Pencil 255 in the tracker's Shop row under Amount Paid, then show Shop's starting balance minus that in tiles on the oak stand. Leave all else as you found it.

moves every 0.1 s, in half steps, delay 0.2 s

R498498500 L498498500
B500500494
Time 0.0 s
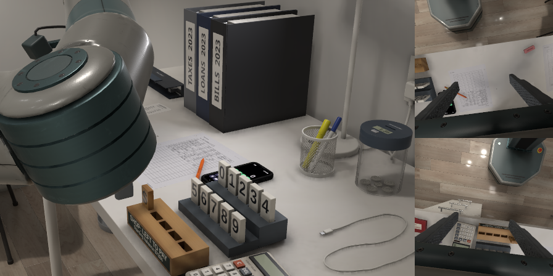C523 R466591432500600500448500585128e478536349 L443580562500600500448500585128e362525586

B500500479
B500500462
B500500452
B500500452
B500500461
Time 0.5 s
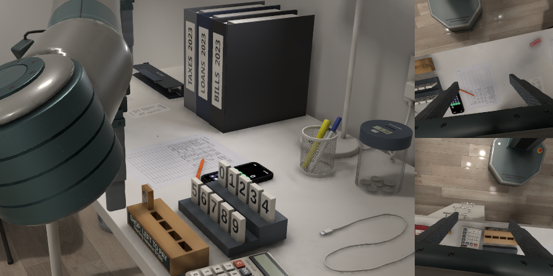C523 R466591419500600500457500590128e469536335 L455580551500600500457500590128e377525582

B500500479
hold
hold
hold
hold
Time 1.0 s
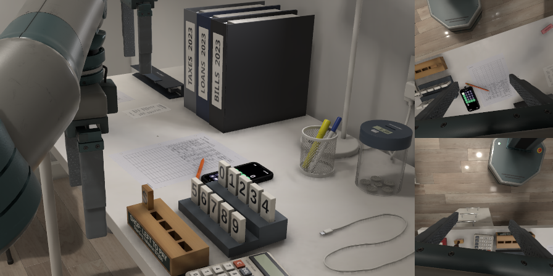C523 R464591410500600500463500593128e462536326 L464580542500600500463500593128e388525579

R496504520500510502477 L504504499500512500460
R495508544499522504500 L512514502500524500460
R492516580499536506500 L524526505500542500460
R491520606500550508500 L531536508500556500460
R491526629500560510500e552484618 L539542508500568500460
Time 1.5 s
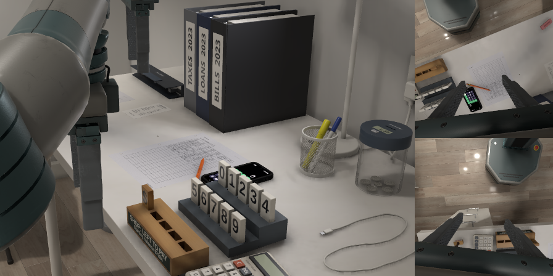C523 R464592416498600500473500596105e465536332 L466582542499600500474500597083e390527578

R489528640500566512500 L542546506500576498477
R487530646502568513500 L544546505500580498500e536534483
R487530650504570513500 L544548507500582498500e536532481
R488530653506572511500 L546548507500582498500
R490530653508572512500 L546548505500582498500
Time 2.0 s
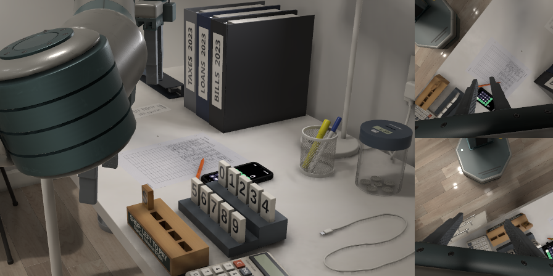C523 R462599444489599502519500598105e475533358 L475592544499600500527500596030e396533576

R492530653508572510500e518514616 L546548505500580498500
R492530653510572510500e512514616 L546548505502580498500
R492530655510570510500e506512613 L546548507502582498500
R492530655511570508500 L546548507500582498500
R494530656513572507500 L546548505500582500500
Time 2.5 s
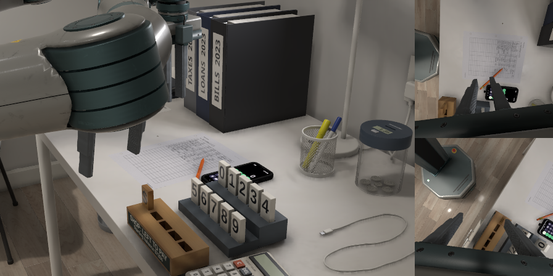C523 R460605477485598513566500575105e479535383 L485602545500600500576500565030e404541571

R496528654515572505500 L546548505500580498500
R496528654515572505500 L546548505500582498500e538532463
R499530651516570503500 L544552505500580498500e538532461
R499540640514566503500 L536568503502568498500
R499552620514558503500 L528586501502554498500
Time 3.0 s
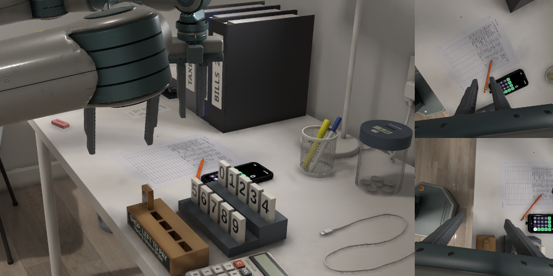C523 R459612509490596527594500533105e477538407 L495613547500600499599500511030e411548564

R500568582510540500500 L516598501502532498500
R499576545 L510598500500516498500
R501570516504508499500 L502584498
R501556504 L498564498
R500534498 L498536498
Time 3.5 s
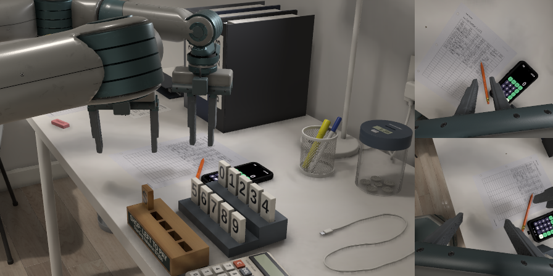C523 R459626526498594533600500507105e474545421 L499632547500600500599500486030e415559561

hold
hold
hold
hold
hold
hold
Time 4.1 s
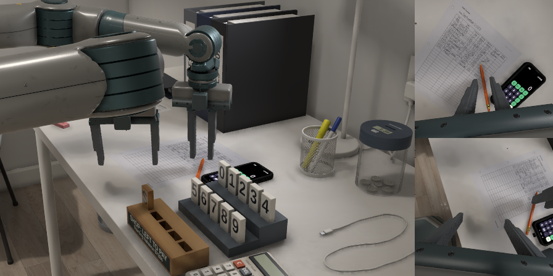C523 R459631526498594534600500506105e474548421 L499637547500600500599500486030e414562561

R499496496 L497496495
R499494496
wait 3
L498510500e510502490
L496522499500498500500
L496528499500496500500
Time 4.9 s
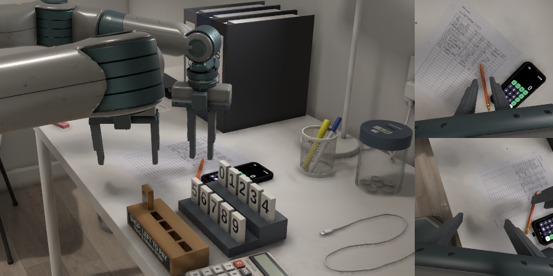C523 R459630526498594534600500506105e474548421 L499637547500600500599500486030e414562561

L496528499
L498522500
L498514498500498500500
L498508498
hold
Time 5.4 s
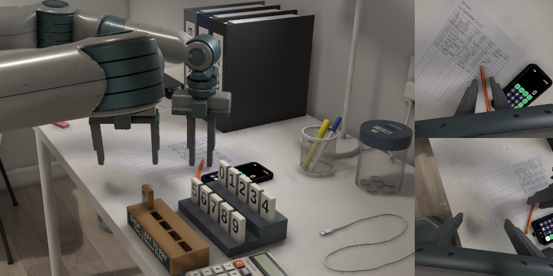C523 R459630526498594534600500506105e474548421 L499643547500600500599500488030e415564561

hold
hold
L498498498502500500470
hold
hold
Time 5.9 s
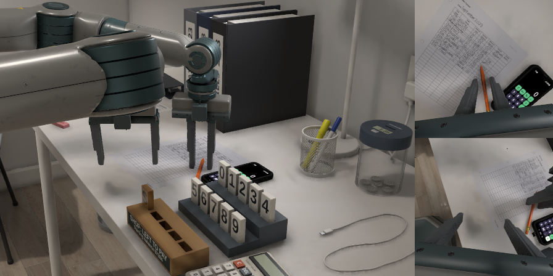C523 R459630526498594534600500506105e474548421 L499644547500600500599500489021e415564561

hold
L498494500
L498478498
L498462498496496497500
L501456494481484494500
R500498500 L504462493463470491500
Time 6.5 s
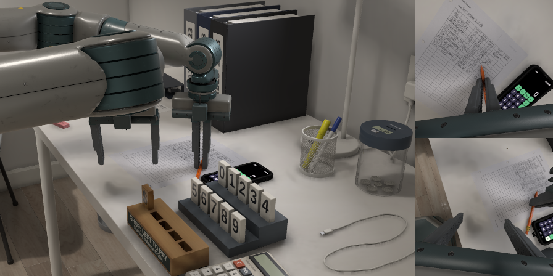C523 R459630526498594534600500506105e474548421 L499642547500600500599500489008e415563561

R513504509 L506470491449458488500
R530512522 L506476491443452487500
R554520537 L505478495443452487500e450540549
R572526549 L507480497443452487500e446542548
R577528552 L504480501446454485500
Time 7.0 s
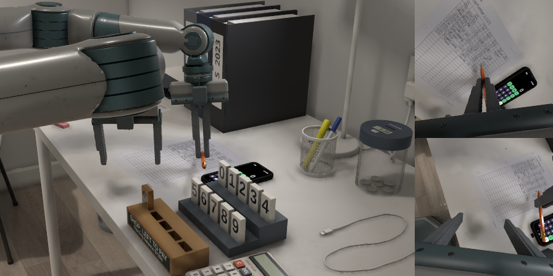C523 R462631528498594534600500506105e474550423 L500636546510596473599493515008e406567570

R570528548 L504482503450458486500
R554530537500498498500 L502484502456462487500
R534532523 L500488502461468490500
R518530510 L500494502469474492500
R508526502 L498500502477482493500
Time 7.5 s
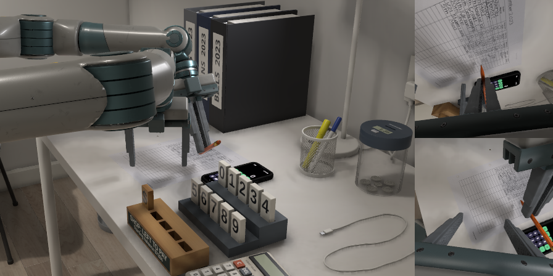C523 R476638538497594533600501507105e470559432 L501633547531579448588496547008e393577580

R502520498 L498508500
R498516498 L498514500494494499500
L498512498
R498504498
hold
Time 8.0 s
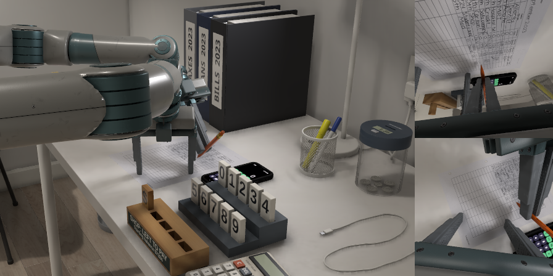C523 R478643539497594534600500507105e469562433 L501634547540571442583500556008e389582582

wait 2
L500498498
L500500498
hold
L498502498
L498502498
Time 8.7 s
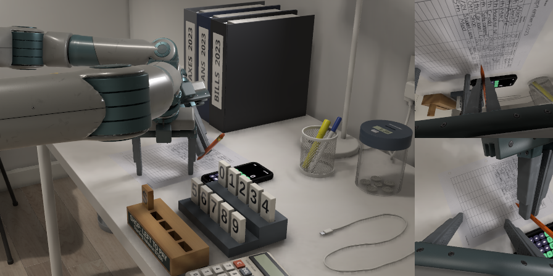C523 R478643539497594534600500507105e469562433 L501635547540571442583500556008e389582582

hold
L498500498
L498500498
L498502498
hold
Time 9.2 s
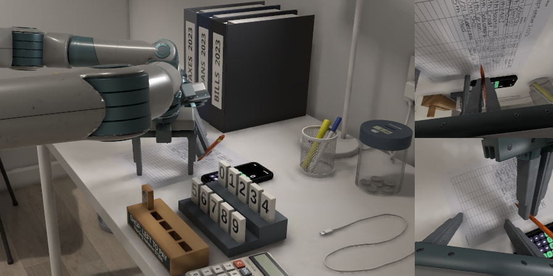C523 R478643539497594534600500507105e469562433 L501636547540571442583500556008e389582582

L498502498
hold
L498502498
hold
L498502498
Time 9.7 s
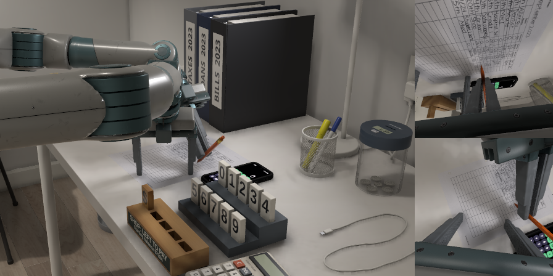C523 R478643539497594534600500507105e469562433 L501636547540571442583500556008e389583582

L498504498
R498498498 L498498498
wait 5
R498502498 L500496498
R498506498 L498494498
R498508498
L498496498
L500500498
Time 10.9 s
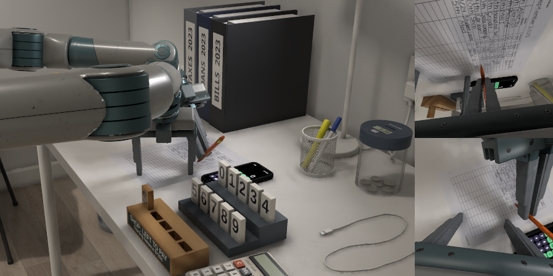C523 R478643539497594534600500507105e469562433 L501636547540571442583500556008e389583582

L500504500
L498504500
L495502503
L493502505
L493502505
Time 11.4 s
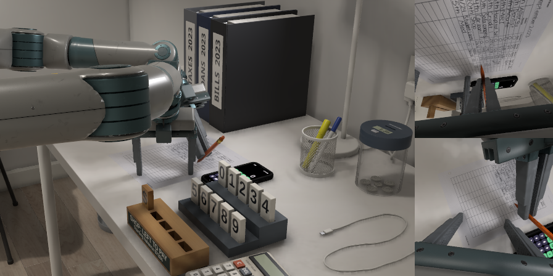C523 R478643539497594534600500507105e469562433 L501636547540571442583500556008e389583582

L495502503
hold
L503502496
L507500493
L509500494
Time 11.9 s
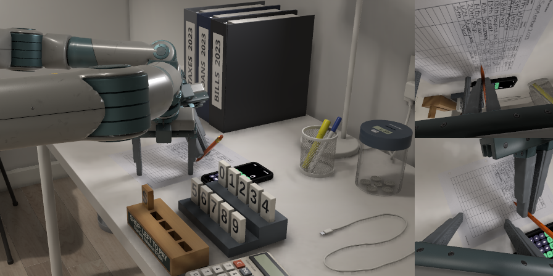C523 R478643539497594534600500507105e469562433 L500636548540571442583500556008e388583582

L507500493
L505500497
L502500498
L502502500
L500502502
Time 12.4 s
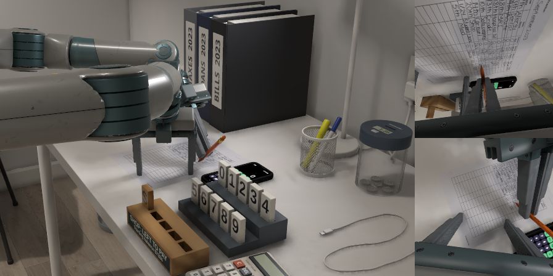C523 R478643539497594534600500507105e469562433 L502636548540571442583500556008e390583581

L498502502
hold
L496502501
L496500501
L496498501
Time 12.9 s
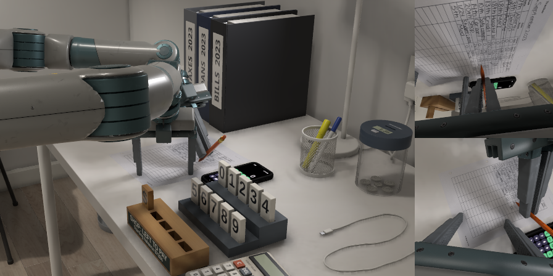C523 R478643539497594534600500507105e469562433 L502636548540571442583500556008e390583581

L496494497
L500494488
L505494476
L504500478
L503504486
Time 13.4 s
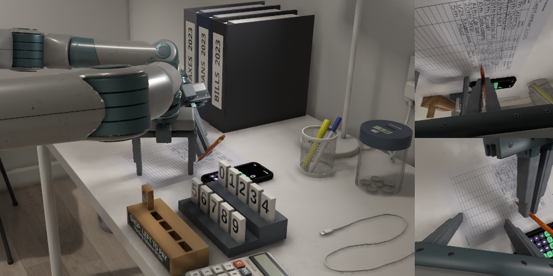C523 R478643539497594534600500507105e469562433 L501636548540571442583500556008e389583581

L499504496
L496502499
L496502501
L497502504
hold
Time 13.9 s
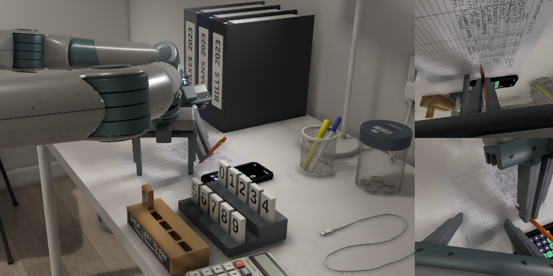C523 R478643539497594534600500507105e469562433 L502636546540571442583500556008e389583581

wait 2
L498498500
L498494500
L499494496
L501494494
L501498494
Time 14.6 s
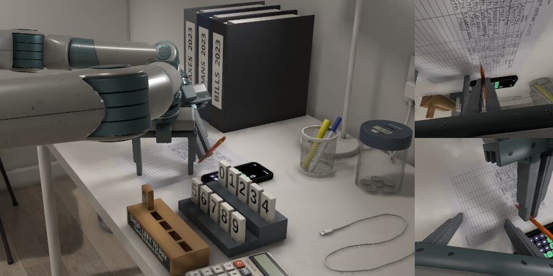C523 R478643539497594534600500507105e469562433 L501636547540571442583500556008e389583581

L501502494
hold
L501502494
L503500496
hold
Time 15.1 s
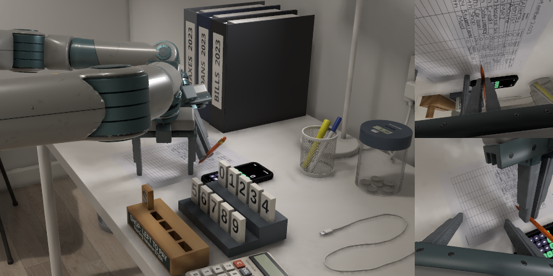C523 R478643539497594534600500507105e469562433 L502636546540571442583500556008e390584581

L502500500
L502500500
L500500502
L498500502
L496500501
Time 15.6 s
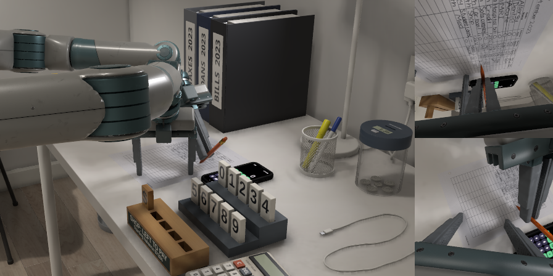C523 R478643539497594534600500507105e469562433 L502636546540571442583500556008e390584580

L496500501
L496500501
L498500500500502500500
L500500500
L502500498
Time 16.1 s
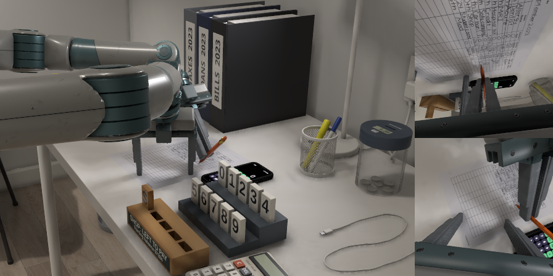C523 R478643539497594534600500507105e469562433 L502636547540571442583500556008e390584580

L504500499
hold
L502496498
L502494498
L503494495
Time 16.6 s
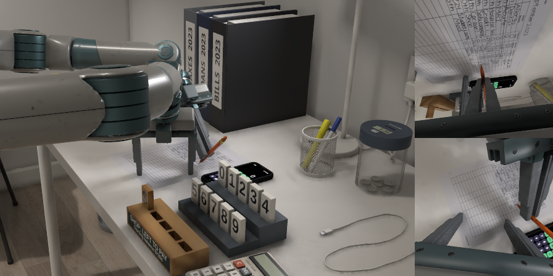C523 R478643539497594534600500507105e469562433 L502636547539571441583500556008e391584580

L504494493
L502500492
L501502494
L498504498
L498502502
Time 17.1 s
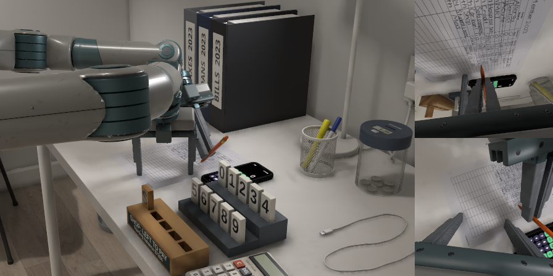C523 R478643539497594534600500507105e469562433 L503636546539571441583500556008e391584579

L495500503
L495500505
L495498503
L498494498e504492499
L501494486
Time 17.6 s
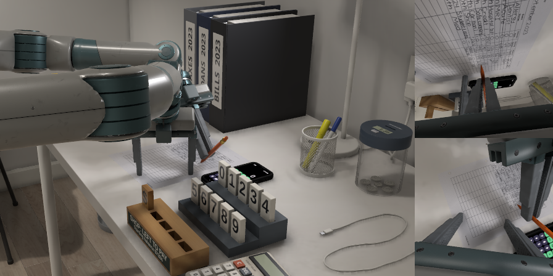C523 R478643539497594534600500507105e469562433 L503636547539571441583500556008e391584580

L503494476
L503498476
L501502486
hold
L498502500
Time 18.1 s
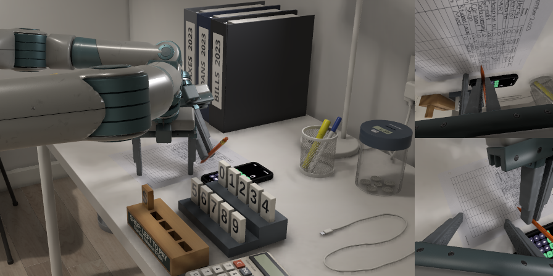C523 R478643539497594534600500507105e469562433 L503636544539571441583500556008e391583580

L498500502
L497500504
L497498504
L498494500
L499494496
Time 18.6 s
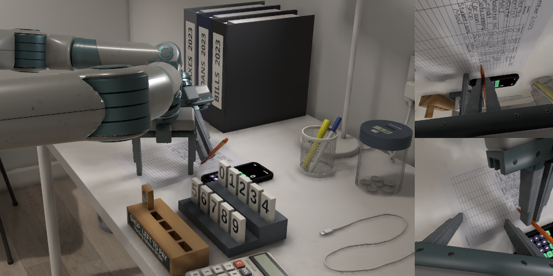C523 R478643539497594534600500507105e469562433 L503636545539571441583500556008e391583580

L502494492
L501498494
L501502494
hold
L501502496
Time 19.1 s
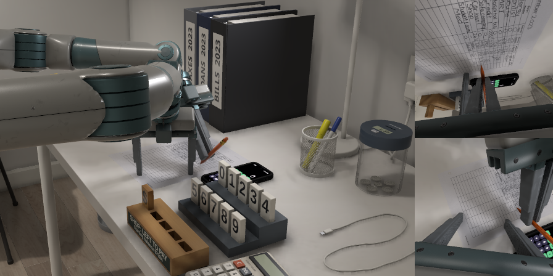C523 R478643539497594534600500507105e469562433 L503636544539571441583500556008e391583580

L503500496
hold
L502500498
L502500502
hold
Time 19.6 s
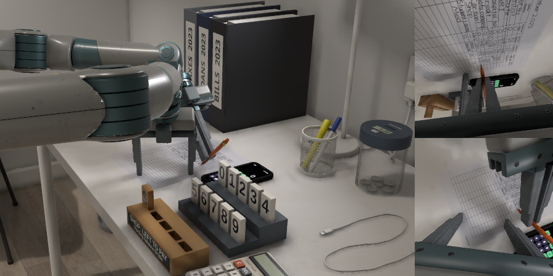C523 R478643539497594534600500507105e469562433 L503636544539571441583500556008e392583579

L497500504
L495500503
L495500503
L496500501
hold
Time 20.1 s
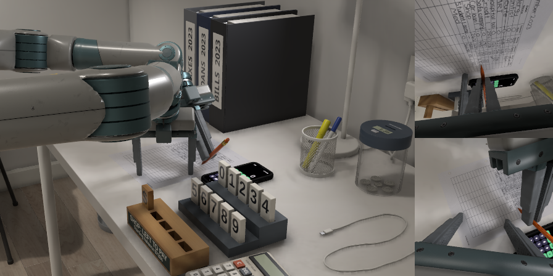C523 R478643539497594534600500507105e469562433 L503636545539571441583500556008e392583580

L500500500
L502500498
L504500499
hold
L502496500
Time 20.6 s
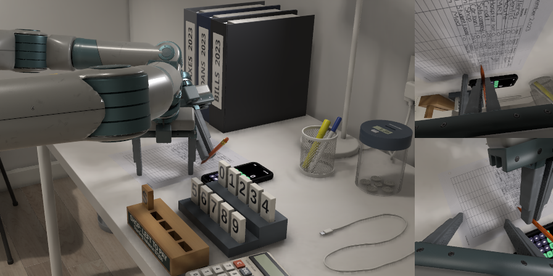C523 R478643539497594534600500507105e469562433 L503636545539571441583500556008e392583579

L500494498
L503494495
L504494491
L504498493
L501502494
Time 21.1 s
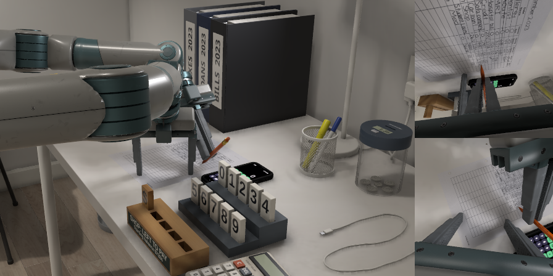C523 R478643539497594534600500507105e469562433 L504636545539571441583500556008e392583579

L498504500
L496502501
L495500503
L495500503
L498496502
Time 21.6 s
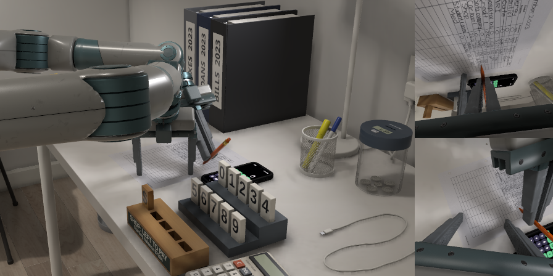C523 R478643539497594534600500507105e469562433 L504636545539571441583500556008e392583579

R498506498 L498492500
R498496498 L503484495
R498484498 L508478491
R498482498 L508480491
hold
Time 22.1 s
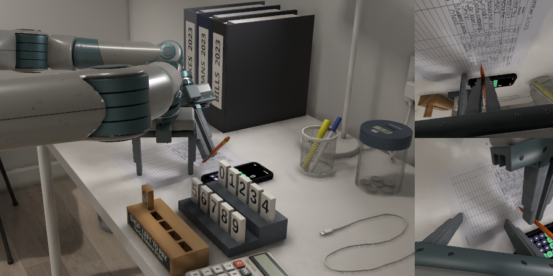C523 R478643539497594534600500507105e469562433 L504635545539571441583500556008e392583579

hold
hold
hold
R500504498 L486502507
R501510496 L475506515
R501512496 L469508520
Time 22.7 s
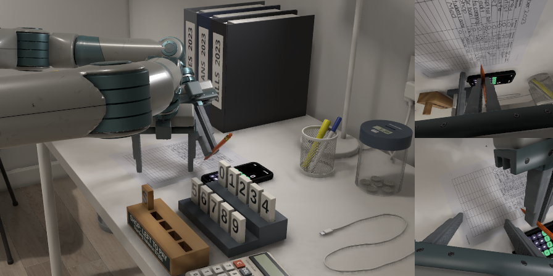C523 R478641539498594534600500507105e469561433 L505634545539571441583500556008e393582579

R498512498 L475506515
R498510498 L484504507
R498508498 L491506502e498498500
L496506499
L500506500
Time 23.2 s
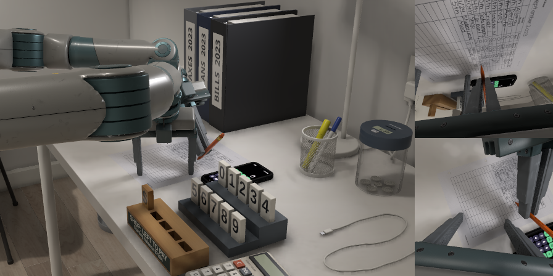C523 R478643539498594534600500507105e469562433 L500635548539571441583500556008e388583582

L500504498
L503502496
L503500495
L505500495
L505500495
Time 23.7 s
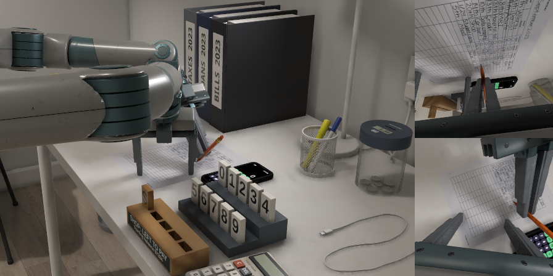C523 R478643539498594534600500507105e469562433 L501636548539571441583500556008e389583581

L505500497
L504500499
L502500500
L502500502
L500500502
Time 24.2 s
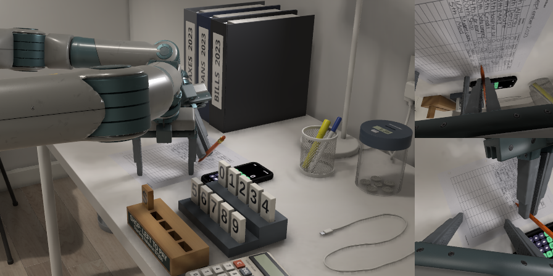C523 R478643539497594534600500507105e469562433 L502636548539571441583500556008e390583581

L497500504
hold
L495500503
L496500501
L496496499
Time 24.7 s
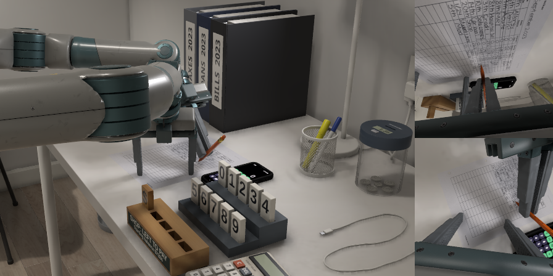C523 R478643539497594534600500507105e469562433 L501636549539571441583500556008e390583581

L498492498
L504488489
R498506498 L512484480
R498494498 L517484475
R498482498 L519486475
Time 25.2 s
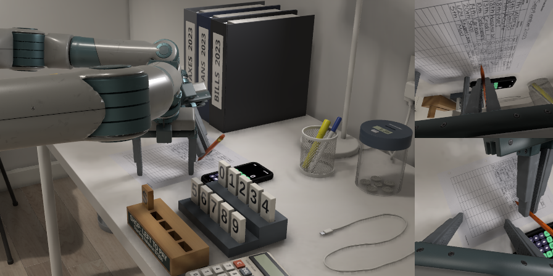C523 R478643539497594534600500507105e469562433 L501635548539571441583500556008e390582581

R498480498 L514490482
hold
hold
hold
hold
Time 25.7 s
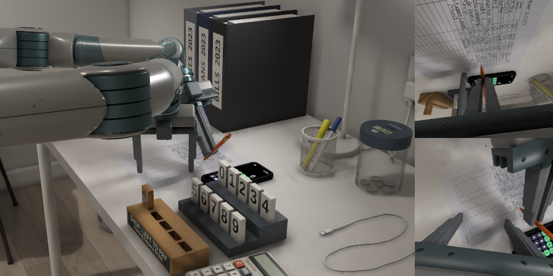C523 R478641539498594534600500507105e469561433 L505634545539571441583500556008e393582579

R484484487500500500460 L497500495508508502500
R468466475500500500460 L497500493518518503500
R456440457502500500460 L496502491531532506500
R456422442502500500465 L494502491544542507500
R482404427 L493504495551548508500
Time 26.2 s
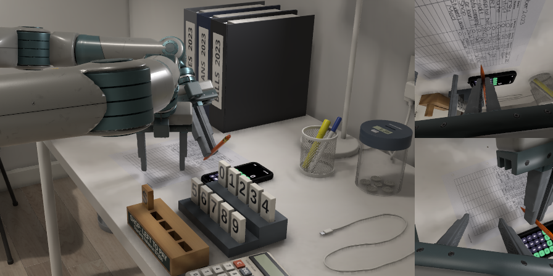C523 R475638537498594534600500507052e471557429 L504634545535574443586498550008e396579577

R517396416498498502500 L490506498553550508500
R550404402494494501500 L489508502553550510500e565452439
R570422392490488500500 L489508504551550510500e561452441
R583448380486480497500 L489506506547546509500
R591470369481474494500 L488506508543544509500
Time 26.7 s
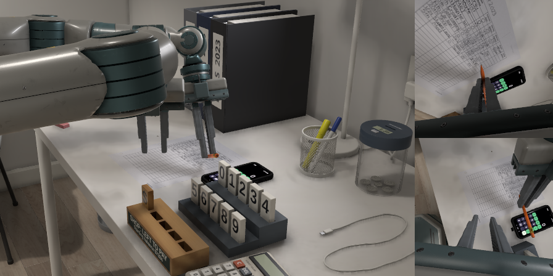C523 R477619521498594533600499509030e477544412 L503636544514592464598491516008e409569567

R596486364477470493500 L488504508540538506500
R598492362475466493500e507492442 L488506508535534507500
R599496361475466493500e506492450 L491508506530528504500
R599496359473466493500 L493514507524522505500
R599498359473466491500 L495520503514514503500
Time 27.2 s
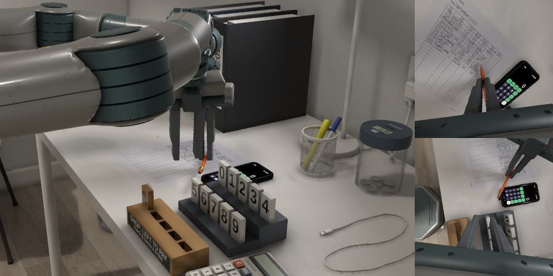C523 R496614494496598519596498529030e479541397 L501638546502600491599497485008e415564560

R596500366475468491500 L498524502
R576520395481474494500 L496524499
R550540430487484495500 L496520499
R525552464492492498500 L496512499
R509548484
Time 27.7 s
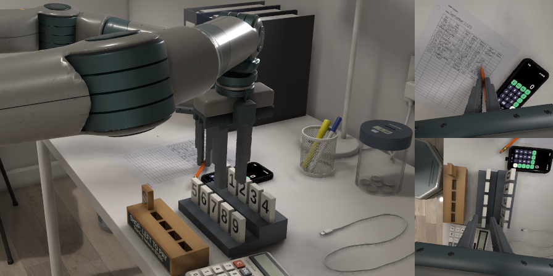C523 R516615468499600503587500550030e480542388 L501642546499600499597500476008e416565559

R501532494
R498516498498500498500 L498498500
hold
hold
hold
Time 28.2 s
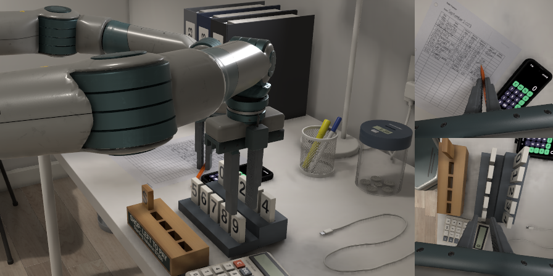C523 R518623465500600500586500552030e480546388 L501644547500600499597500477008e416566559

hold
hold
R496498501 L496498501
hold
hold
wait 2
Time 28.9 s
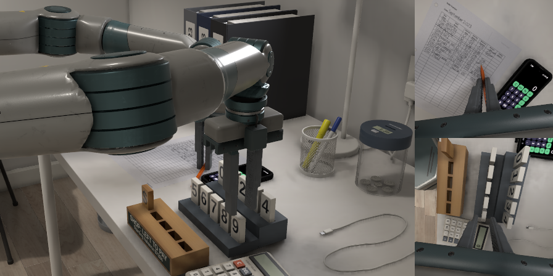C523 R518623465500600500586500551030e480546388 L500644547500600499597500477008e416566559

L498498500500502500522
hold
hold
hold
L498486498
L498466498
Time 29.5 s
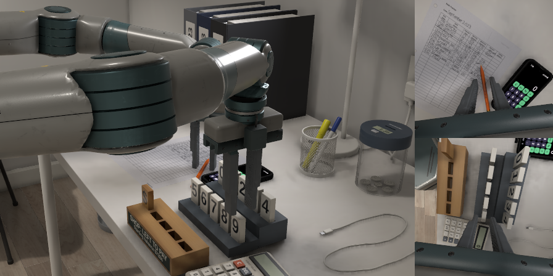C523 R518623465500600500586500551030e480546389 L500644547499600499597500476030e416566559

R498504500 L496436499
R496518501 L494408501e502450502
R495530503 L480396506500498500500
R495536503 L460398517502494500500
R495534503 L431420531502492500500
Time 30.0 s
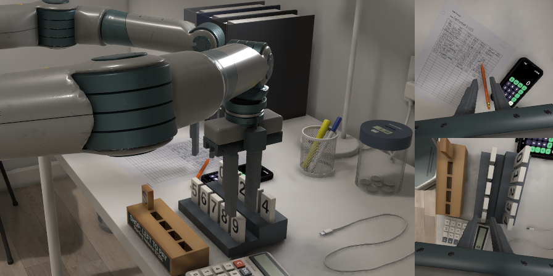C523 R518626465500600500586500551030e481547389 L500631547500600499597500476030e415559561

R495526503 L401446546502488500500
R495516503500498500500 L383468554500486500500
L379482558500486500500e399492590
R498502500 L392488550500488500500e408494574
L413492538500490502500e431498552
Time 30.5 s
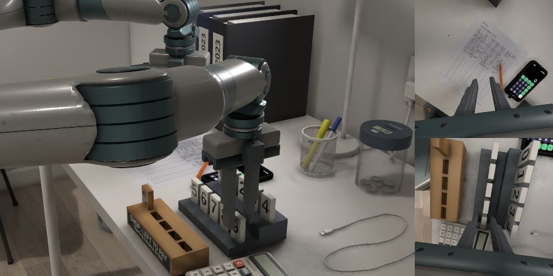C523 R517631466500600500585500552030e481550390 L481619556501600500599499484030e398552578

L442496525e460500529
L469498512500496502500
hold
hold
hold
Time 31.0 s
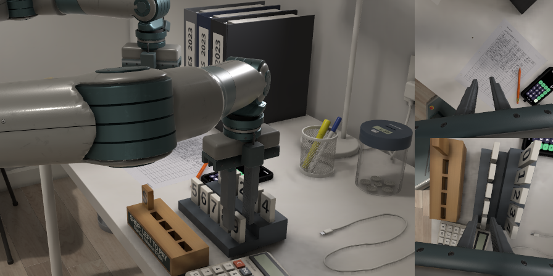C523 R517632466500600500585500552030e481550390 L469619562500600500599500489030e387552586

R498498498500500500470
hold
hold
hold
R498494498
R498476498
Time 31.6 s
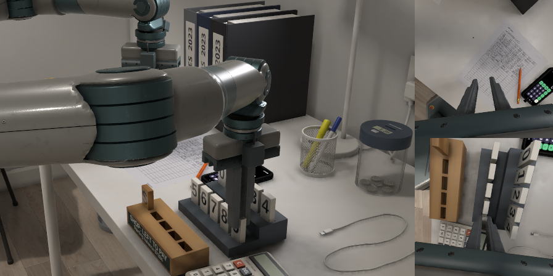C523 R517631466500600500585500552011e481550390 L469619562500600500599500489030e387551586

R498450498
R496414497e495454503
R491392496e492440498
R469400482
R442424464
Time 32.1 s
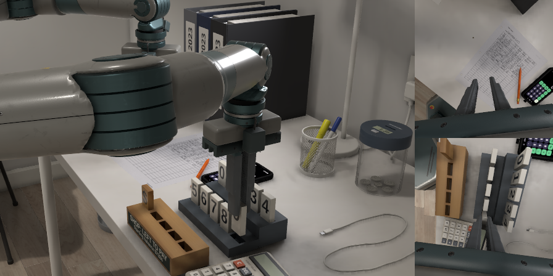C523 R517620466500600500585500552011e480543389 L469619562500600500599500489030e387551586

R413454446
R397476435
R400502437
R414524448
R443548466e499518463
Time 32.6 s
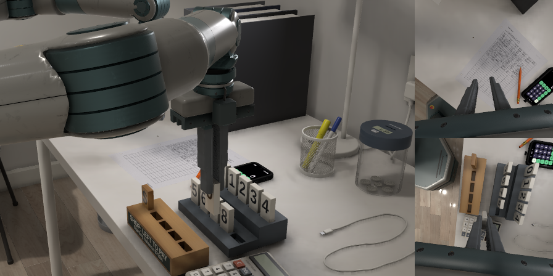C523 R501610456501600500585499552011e478536374 L469619562500600500599500489030e387551586

R469562482500502502500
R487558493
R495546497
hold
R496512497
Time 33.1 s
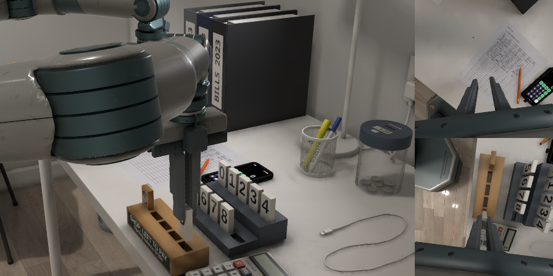C523 R494621452500600500586500552011e479540369 L469619562500600500599500489030e387551586

hold
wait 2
R500498500
R500500500
R500502500
R500504500
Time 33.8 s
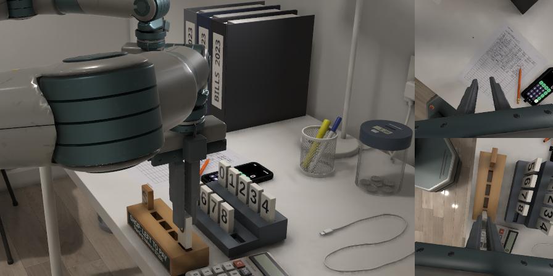C523 R494623452500600500586500552011e479541369 L469619562500600500599500489030e387551586

R498506500
R498510500
R498512500
R498512498
R498512498
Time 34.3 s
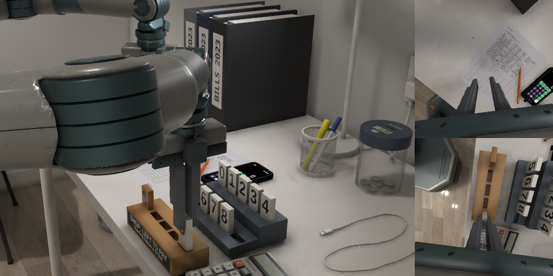C523 R494625452500600500586500552011e479542369 L469619562500600500599500489030e387551586

R498512498
R498512500
R498510500
R498510500
hold
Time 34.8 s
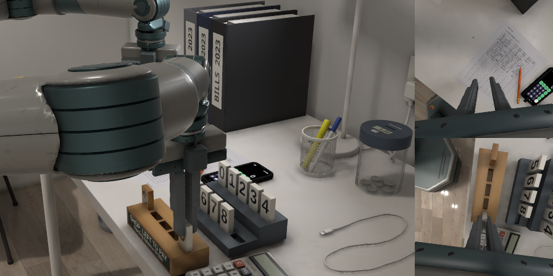C523 R494628452500600500586500552011e479544370 L469619562500600500599500489030e387551586

hold
hold
hold
R498498498500500500519
hold
hold
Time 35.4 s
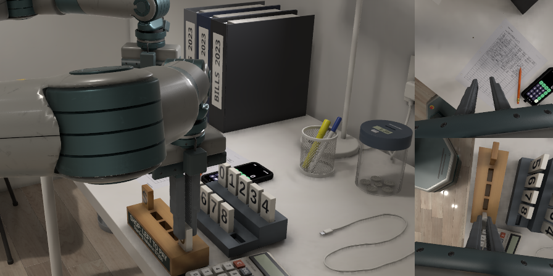C523 R494628452500600500586500552012e480544370 L469619562500600500599500489030e387551586

hold
R498486500
R498466500
R503440505
R511422516
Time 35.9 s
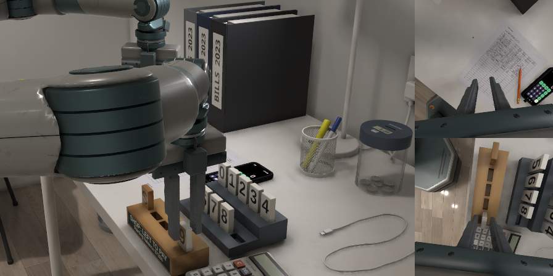C523 R494627452500600500586500552030e479543369 L469619562500600500599500489030e387551586

R527426538
R546448568e503480578
R561474592e505496609
R571490604e502508625
R576496609e496518634
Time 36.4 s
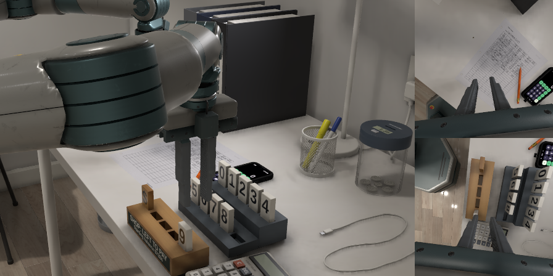C523 R501614462500600500586501552030e479538380 L469619562500600500599500489030e387551586

R576498609e490524645
R573498606
R568498597
R552506576
R533516547
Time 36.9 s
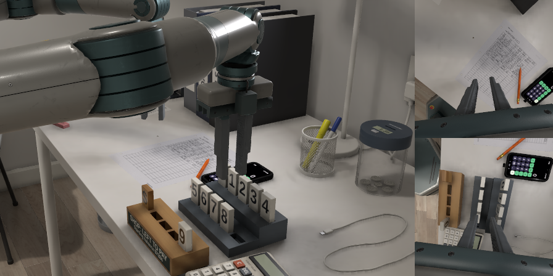C523 R517614484498600499586502552030e477542409 L469619562500600500599500489030e387551586

R516522522
hold
hold
hold
hold
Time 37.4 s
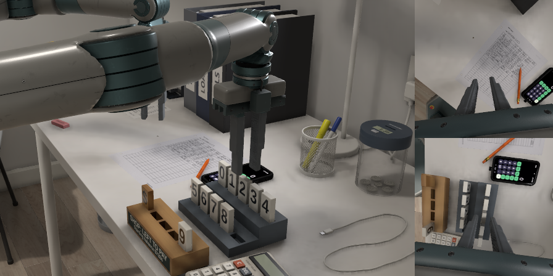C523 R521617491500600500586501552030e475546419 L469619562500600500599500489030e387551586

hold
hold
R497500495
R497500493
hold
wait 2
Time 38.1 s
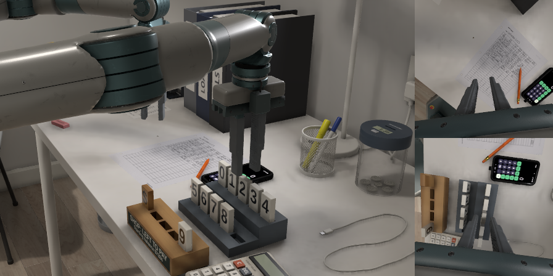C523 R521617490500600500586500552030e475546418 L469619562500600500599500489030e387551586

hold
R498520498
R498540498
R496548497
R498538498
R498520498
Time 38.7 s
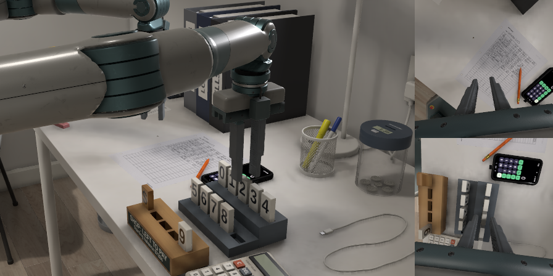C523 R521623490500600500586500552030e475549418 L469619562500600500599500489030e387551586

hold
hold
hold
R498500498502500500470
hold
hold
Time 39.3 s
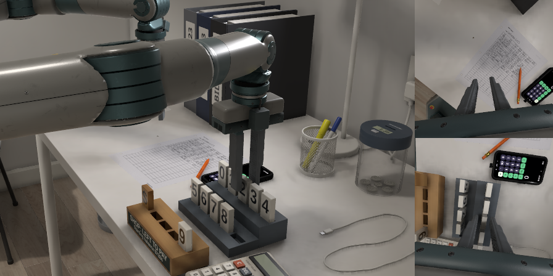C523 R521625490500600500586500552030e475550418 L469619562500600500599500489030e387551586

hold
R496494497
R496476497
R499454496
R499422496
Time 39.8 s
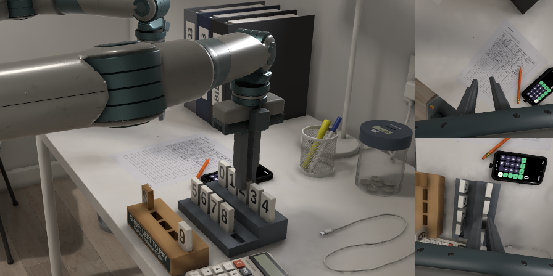C523 R521625490500600500586500552011e475550418 L469619562500600500599500489030e387551586

R493402493
R478408479
R457432459
R435464436
R420488421
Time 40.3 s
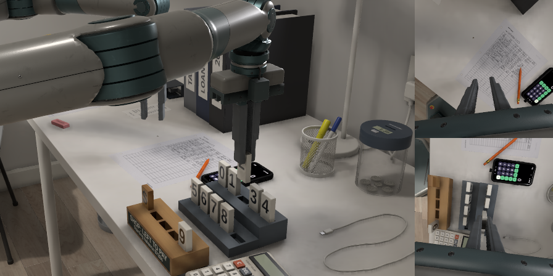C523 R518609488500600500586499552011e476540413 L469619562500600500599500489030e387551586

R409502413e515480385
R406508410
R404510410
R408512410
R421526423
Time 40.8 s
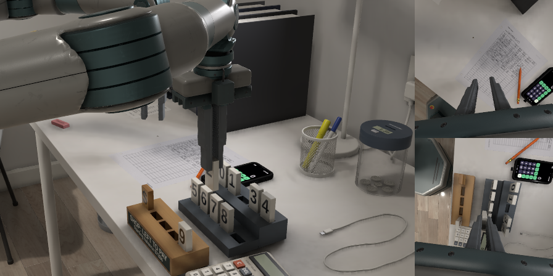C523 R501608471501600501586499552011e479535388 L469619562500600500599500489030e387551586

R438542441
R460558464
R479564482
R489556492e505526503
R496542497e504520509
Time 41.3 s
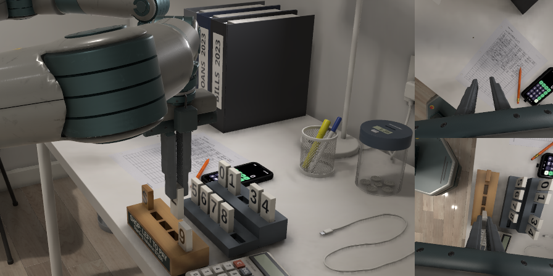C523 R490617460500600501586500552011e479538376 L469619562500600500599500489030e387551586

R496524497
hold
hold
hold
hold
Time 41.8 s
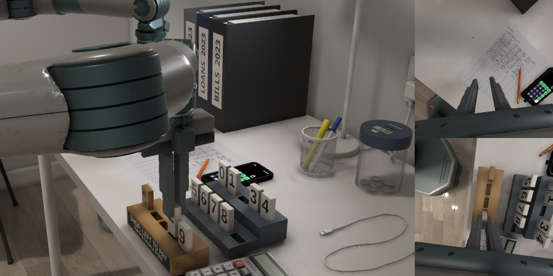C523 R489623460500600501586500552011e480540376 L469619562500600500599500489030e387551586

hold
R500498500
R500498502
hold
hold
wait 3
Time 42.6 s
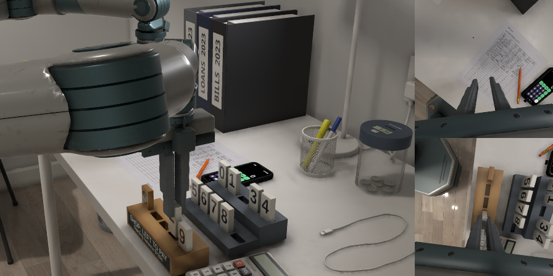C523 R489623460500600501586500552011e480541376 L469619562500600500599500489030e387551586

hold
R498502500
R498504500
R498508498
R498510498
R498512498
R498512498
R498512500
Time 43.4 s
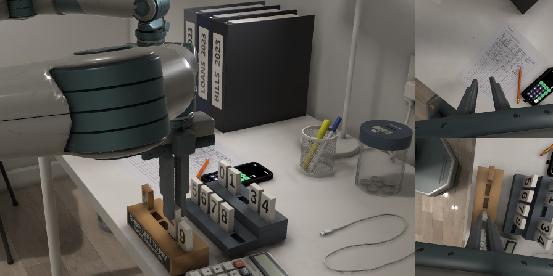C523 R489625460500600501586500552011e480542376 L469619562500600500599500489030e387551586

R498512500
R498512500
R500510498
R500508498
hold
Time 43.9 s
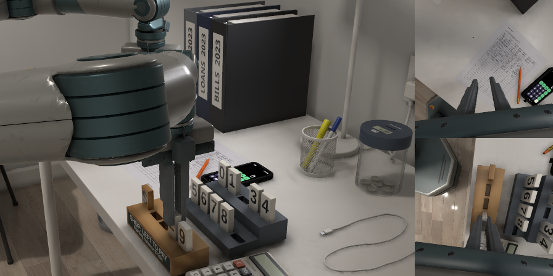C523 R489628460500600500586500552011e480543376 L469619562500600500599500489030e387551586

hold
hold
R498498500500500498519
hold
hold
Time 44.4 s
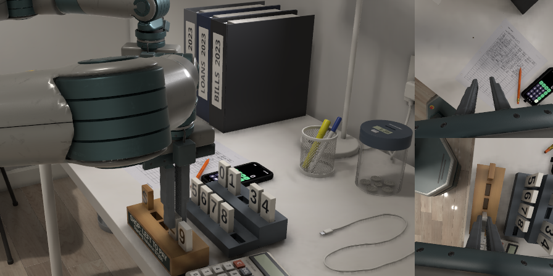C523 R489628460500600501586500552030e480544376 L469619562500600500599500489030e387551586

hold
R498496498
R498478498
R498456500
R502432509
R508422520
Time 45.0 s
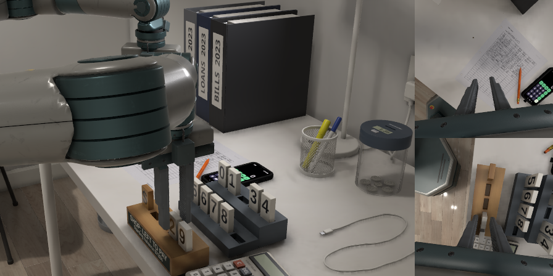C523 R489627460500600501586499552030e480542376 L469619562500600500599500489030e387551586

R521438547
R534460574
R544482596
R549492605
R550496610
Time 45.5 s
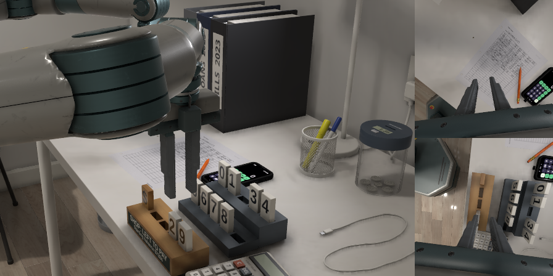C523 R494615469500600501586500552030e479538387 L469619562500600500599500489030e387551586

R550496610
R550496610500500498500
R550498608
R547500601
R542502588
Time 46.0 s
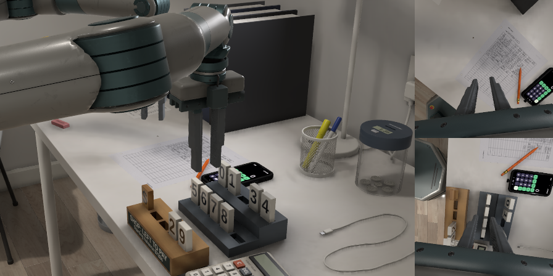C523 R504614492499600500586501552030e476542414 L469619562500600500599500489030e387551586

R527512558
R514518531
R506518509
R502510500
hold
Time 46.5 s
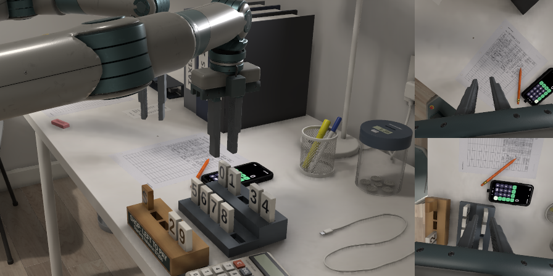C523 R511616507499600500586501552030e469546432 L469619562500600500599500489030e387551586

hold
hold
R499512496
R499524496
R499536496
R498536498
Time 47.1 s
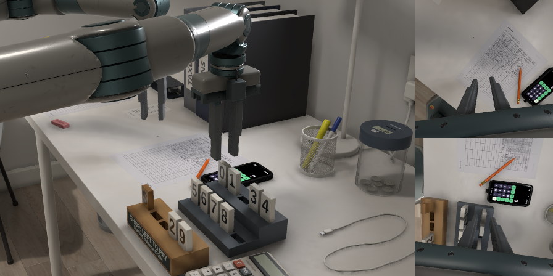C523 R511618507500600500586500552030e470548432 L469619562500600500599500489030e387551586

R498532498
R498524498
hold
hold
hold
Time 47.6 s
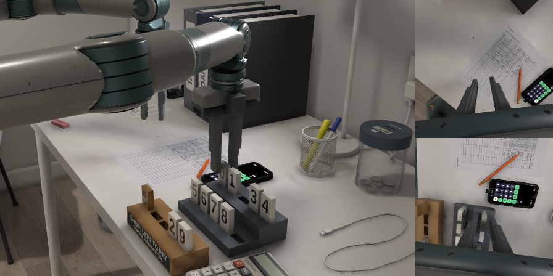C523 R511625507500600500586500552030e470551432 L469619562500600500599500489030e387551586

hold
R497498495
R497498495500500500470
hold
hold
hold
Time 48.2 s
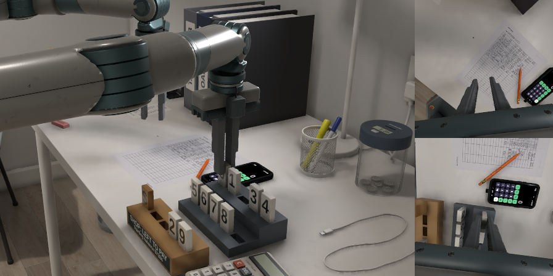C523 R511626507500600500586500552011e470551431 L469619562500600500599500489030e387551586

R498494498
R498476498
R498452498
R497420495
R492400490
R480410469e507442467
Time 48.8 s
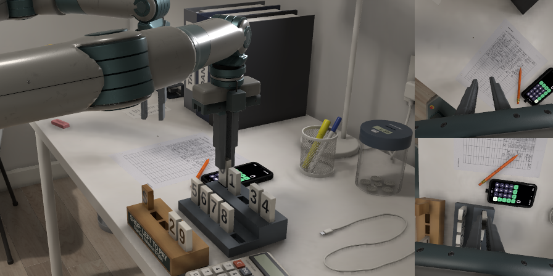C523 R511619507500600500586500552011e470548431 L469619562500600500599500489030e387551586

R462434446
R444468420
R432490401
R424504391
R420508388
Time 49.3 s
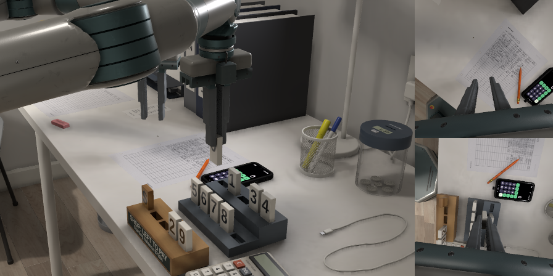C523 R504607496502600500586498552011e474537415 L469619562500600500599500489030e387551586

R420508388
R424512391
R433524405499498504500
R446540424
R465556452e507526465
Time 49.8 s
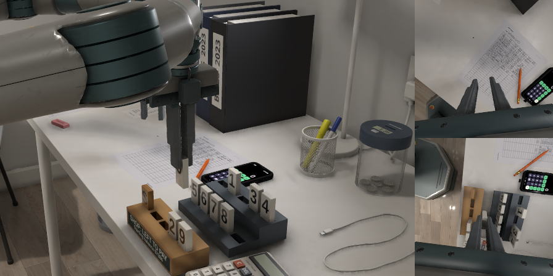C523 R489609474501600501585498552011e478534389 L469619562500600500599500489030e387551586

R480564476e507530487
R492558490
R497544495
R498526498
hold
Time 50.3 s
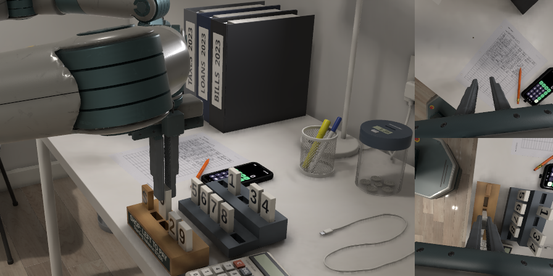C523 R484621468500600500585500552011e480539384 L469619562500600500599500489030e387551586

hold
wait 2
R498500500
R498502500
R498506500
R498508500
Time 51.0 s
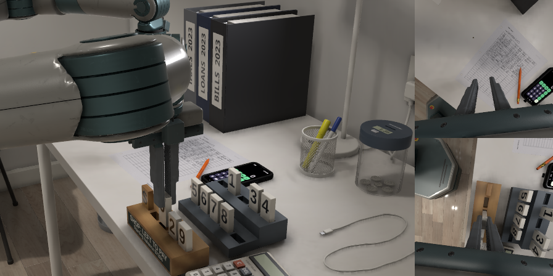C523 R484623468500600500585500552011e480540384 L469619562500600500599500489030e387551586

R498510500
R498510500
R498512498
R498512498
R498512498
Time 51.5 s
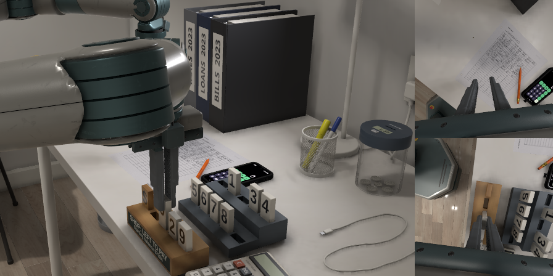C523 R484625468500600500585500552011e480542384 L469619562500600500599500489030e387551586

R498512498
R498512498
R498510498
R498506500
hold
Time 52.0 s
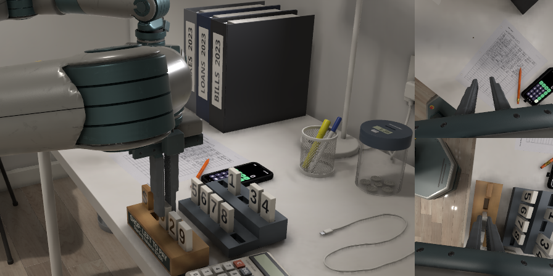C523 R484628468500600500585500552011e480543384 L469619562500600500599500489030e387551586

hold
hold
R498498498500500500519
hold
hold
hold
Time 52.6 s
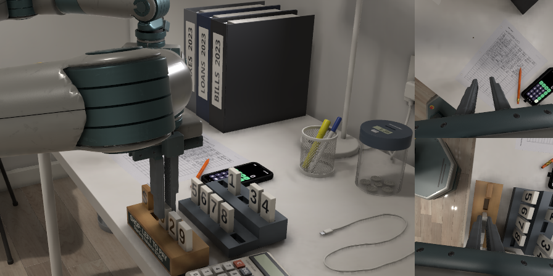C523 R484629468500600500585500552028e480544385 L469619562500600500599500489030e387551586

R498496498
R498480498
R500460500
R509440506
R522434512
R546450525
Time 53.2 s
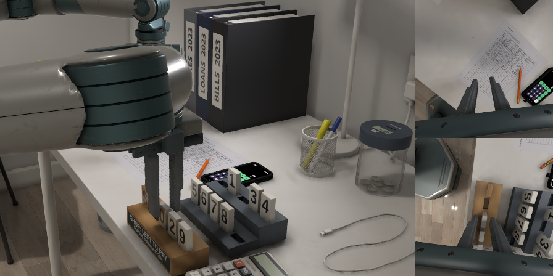C523 R484625468500600500585500552030e480541384 L469619562500600500599500489030e387551586

R568472540
R586492550
R591502555500502498500
R582510547
R566518537
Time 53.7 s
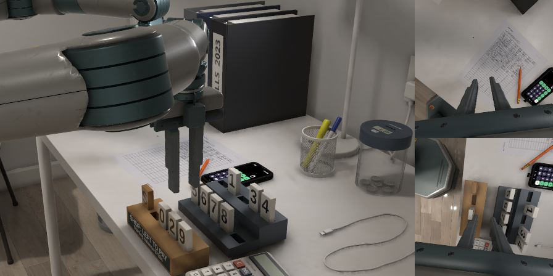C523 R497617476499600500585501552030e479541394 L469619562500600500599500489030e387551586

R540526522e497520546
R520532510
R506524501
hold
hold
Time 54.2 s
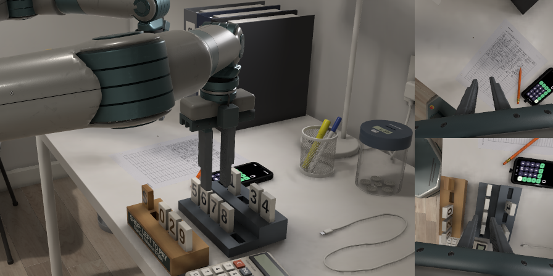C523 R507622482500600500586500552030e479544402 L469619562500600500599500489030e387551586

hold
R498520500
R500540500
R500550498
R500540498
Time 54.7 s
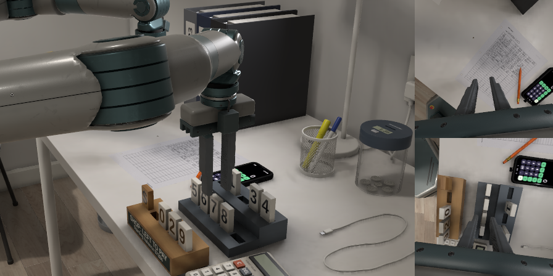C523 R507625482500600500586500552030e479546402 L469619562500600500599500489030e387551586

R498524498
hold
hold
hold
R498498498500500500470
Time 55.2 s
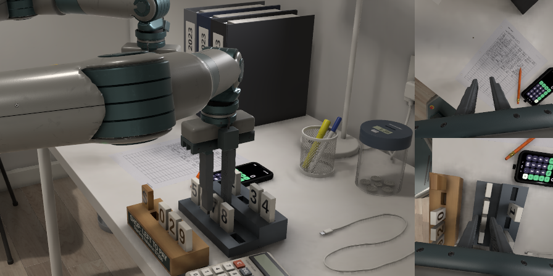C523 R507632482500600500586500552030e479549402 L469619562500600500599500489030e387551586

hold
hold
hold
R498494498
R498474498
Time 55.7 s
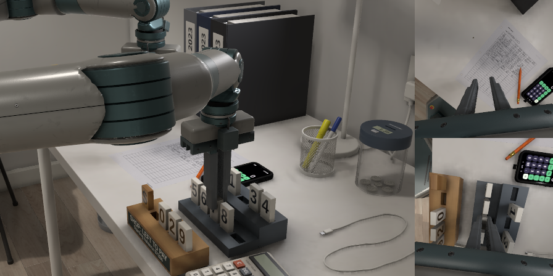C523 R507632482500600500586500552011e479549402 L469619562500600500599500489030e387551586

R498448498
R496412497
R489390496
R461400490
R430426484
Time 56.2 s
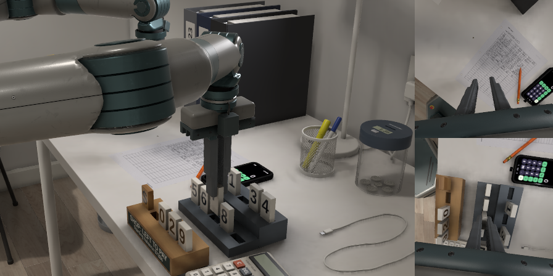C523 R507620482501600500586499552011e479543401 L469619562500600500599500489030e387551586

R396456478
R379478472e498468459
R381502472
R399524474
R432546483
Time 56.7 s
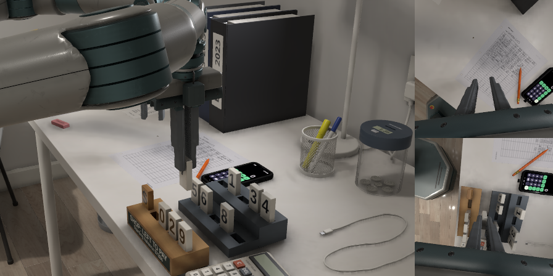C523 R488610478502600500586498552011e478534393 L469619562500600500599500489030e387551586

R463562491
R485560495
R495548497
R496528497
hold
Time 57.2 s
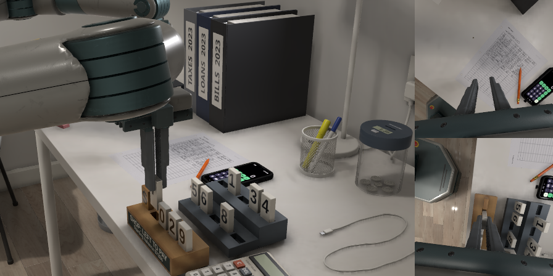C523 R479621476500600500586500552011e479539392 L469619562500600500599500489030e387551586

hold
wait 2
R500500498
R500502500
R500504500
R498506500500498500500
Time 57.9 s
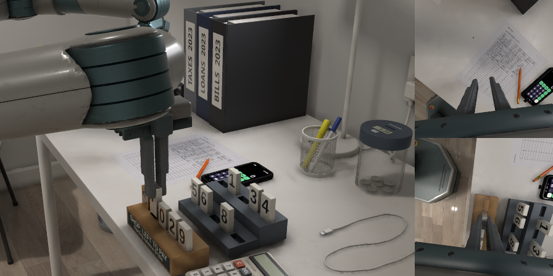C523 R479623476500600500586500552011e479540392 L469619562500600500599500489030e387551586

R498508498
R498510498
R498512498
R498512498
R498512498
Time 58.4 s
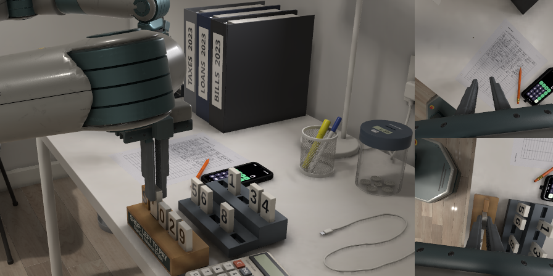C523 R479625476500600500585500552011e480542393 L469619562500600500599500489030e387551586

R498512498
R498512498
R498510498
hold
hold
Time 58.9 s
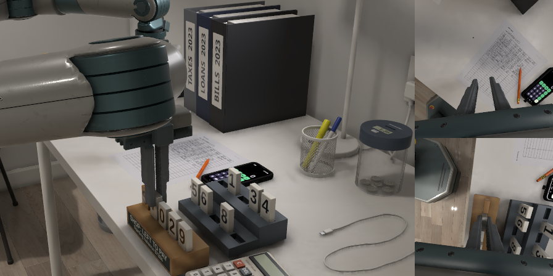C523 R479628476500600500585500552011e480543393 L469619562500600500599500489030e387551586

R498500498
hold
hold
R498498498500500500519
hold
hold
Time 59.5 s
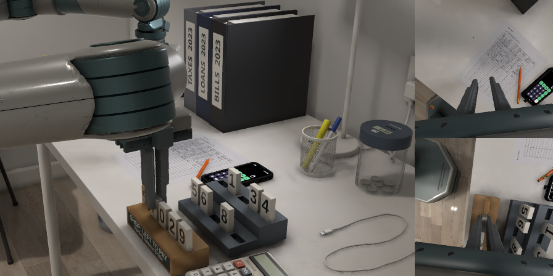C523 R479629476500600500585500552013e480544393 L469619562500600500599500489030e387551586

hold
R500488500
R500468500
R498438498
R495410493e491448492
R489400482
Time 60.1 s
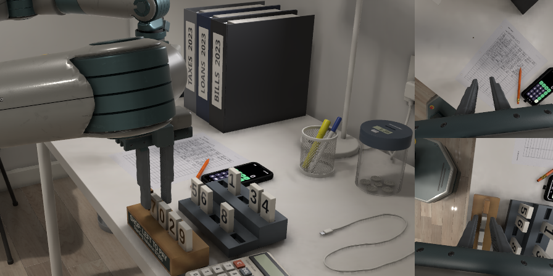C523 R479626476500600500585500552030e480541393 L469619562500600500599500489030e387551586

R479406463
R465424440
R453444419
R444458403
R439466394
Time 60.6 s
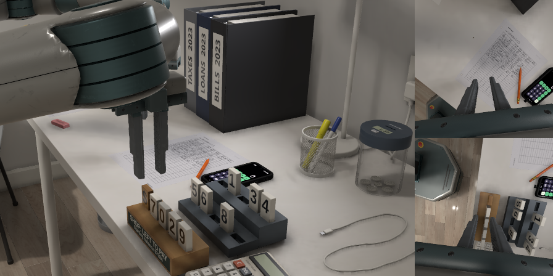C523 R476608470501600500585499552030e478530383 L469619562500600500599500489030e387551586

R444472403e486482416
R454478424e487484432
R469486449
R483492472
R492496488
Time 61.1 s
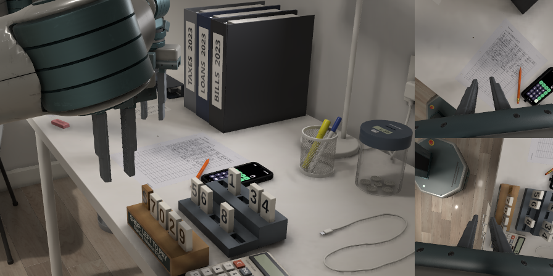C523 R465602451501600501585499553030e475526366 L469619562500600500599500489030e387551586

hold
hold
hold
hold
hold
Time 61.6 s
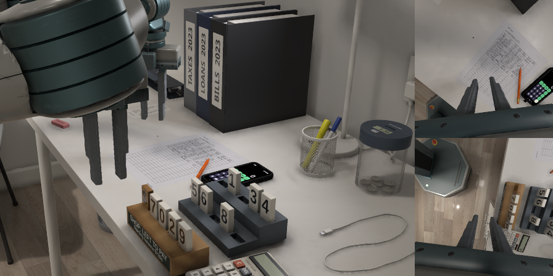C523 R464601449500600500585500552030e475526365 L469619562500600500599500489030e387551586

hold
hold
hold
hold
hold
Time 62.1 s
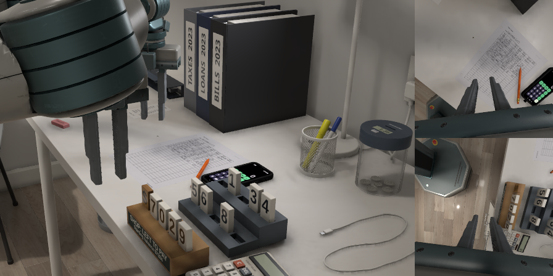C523 R464601449500600500585500552030e475526365 L469619562500600500599500489030e387551586

done
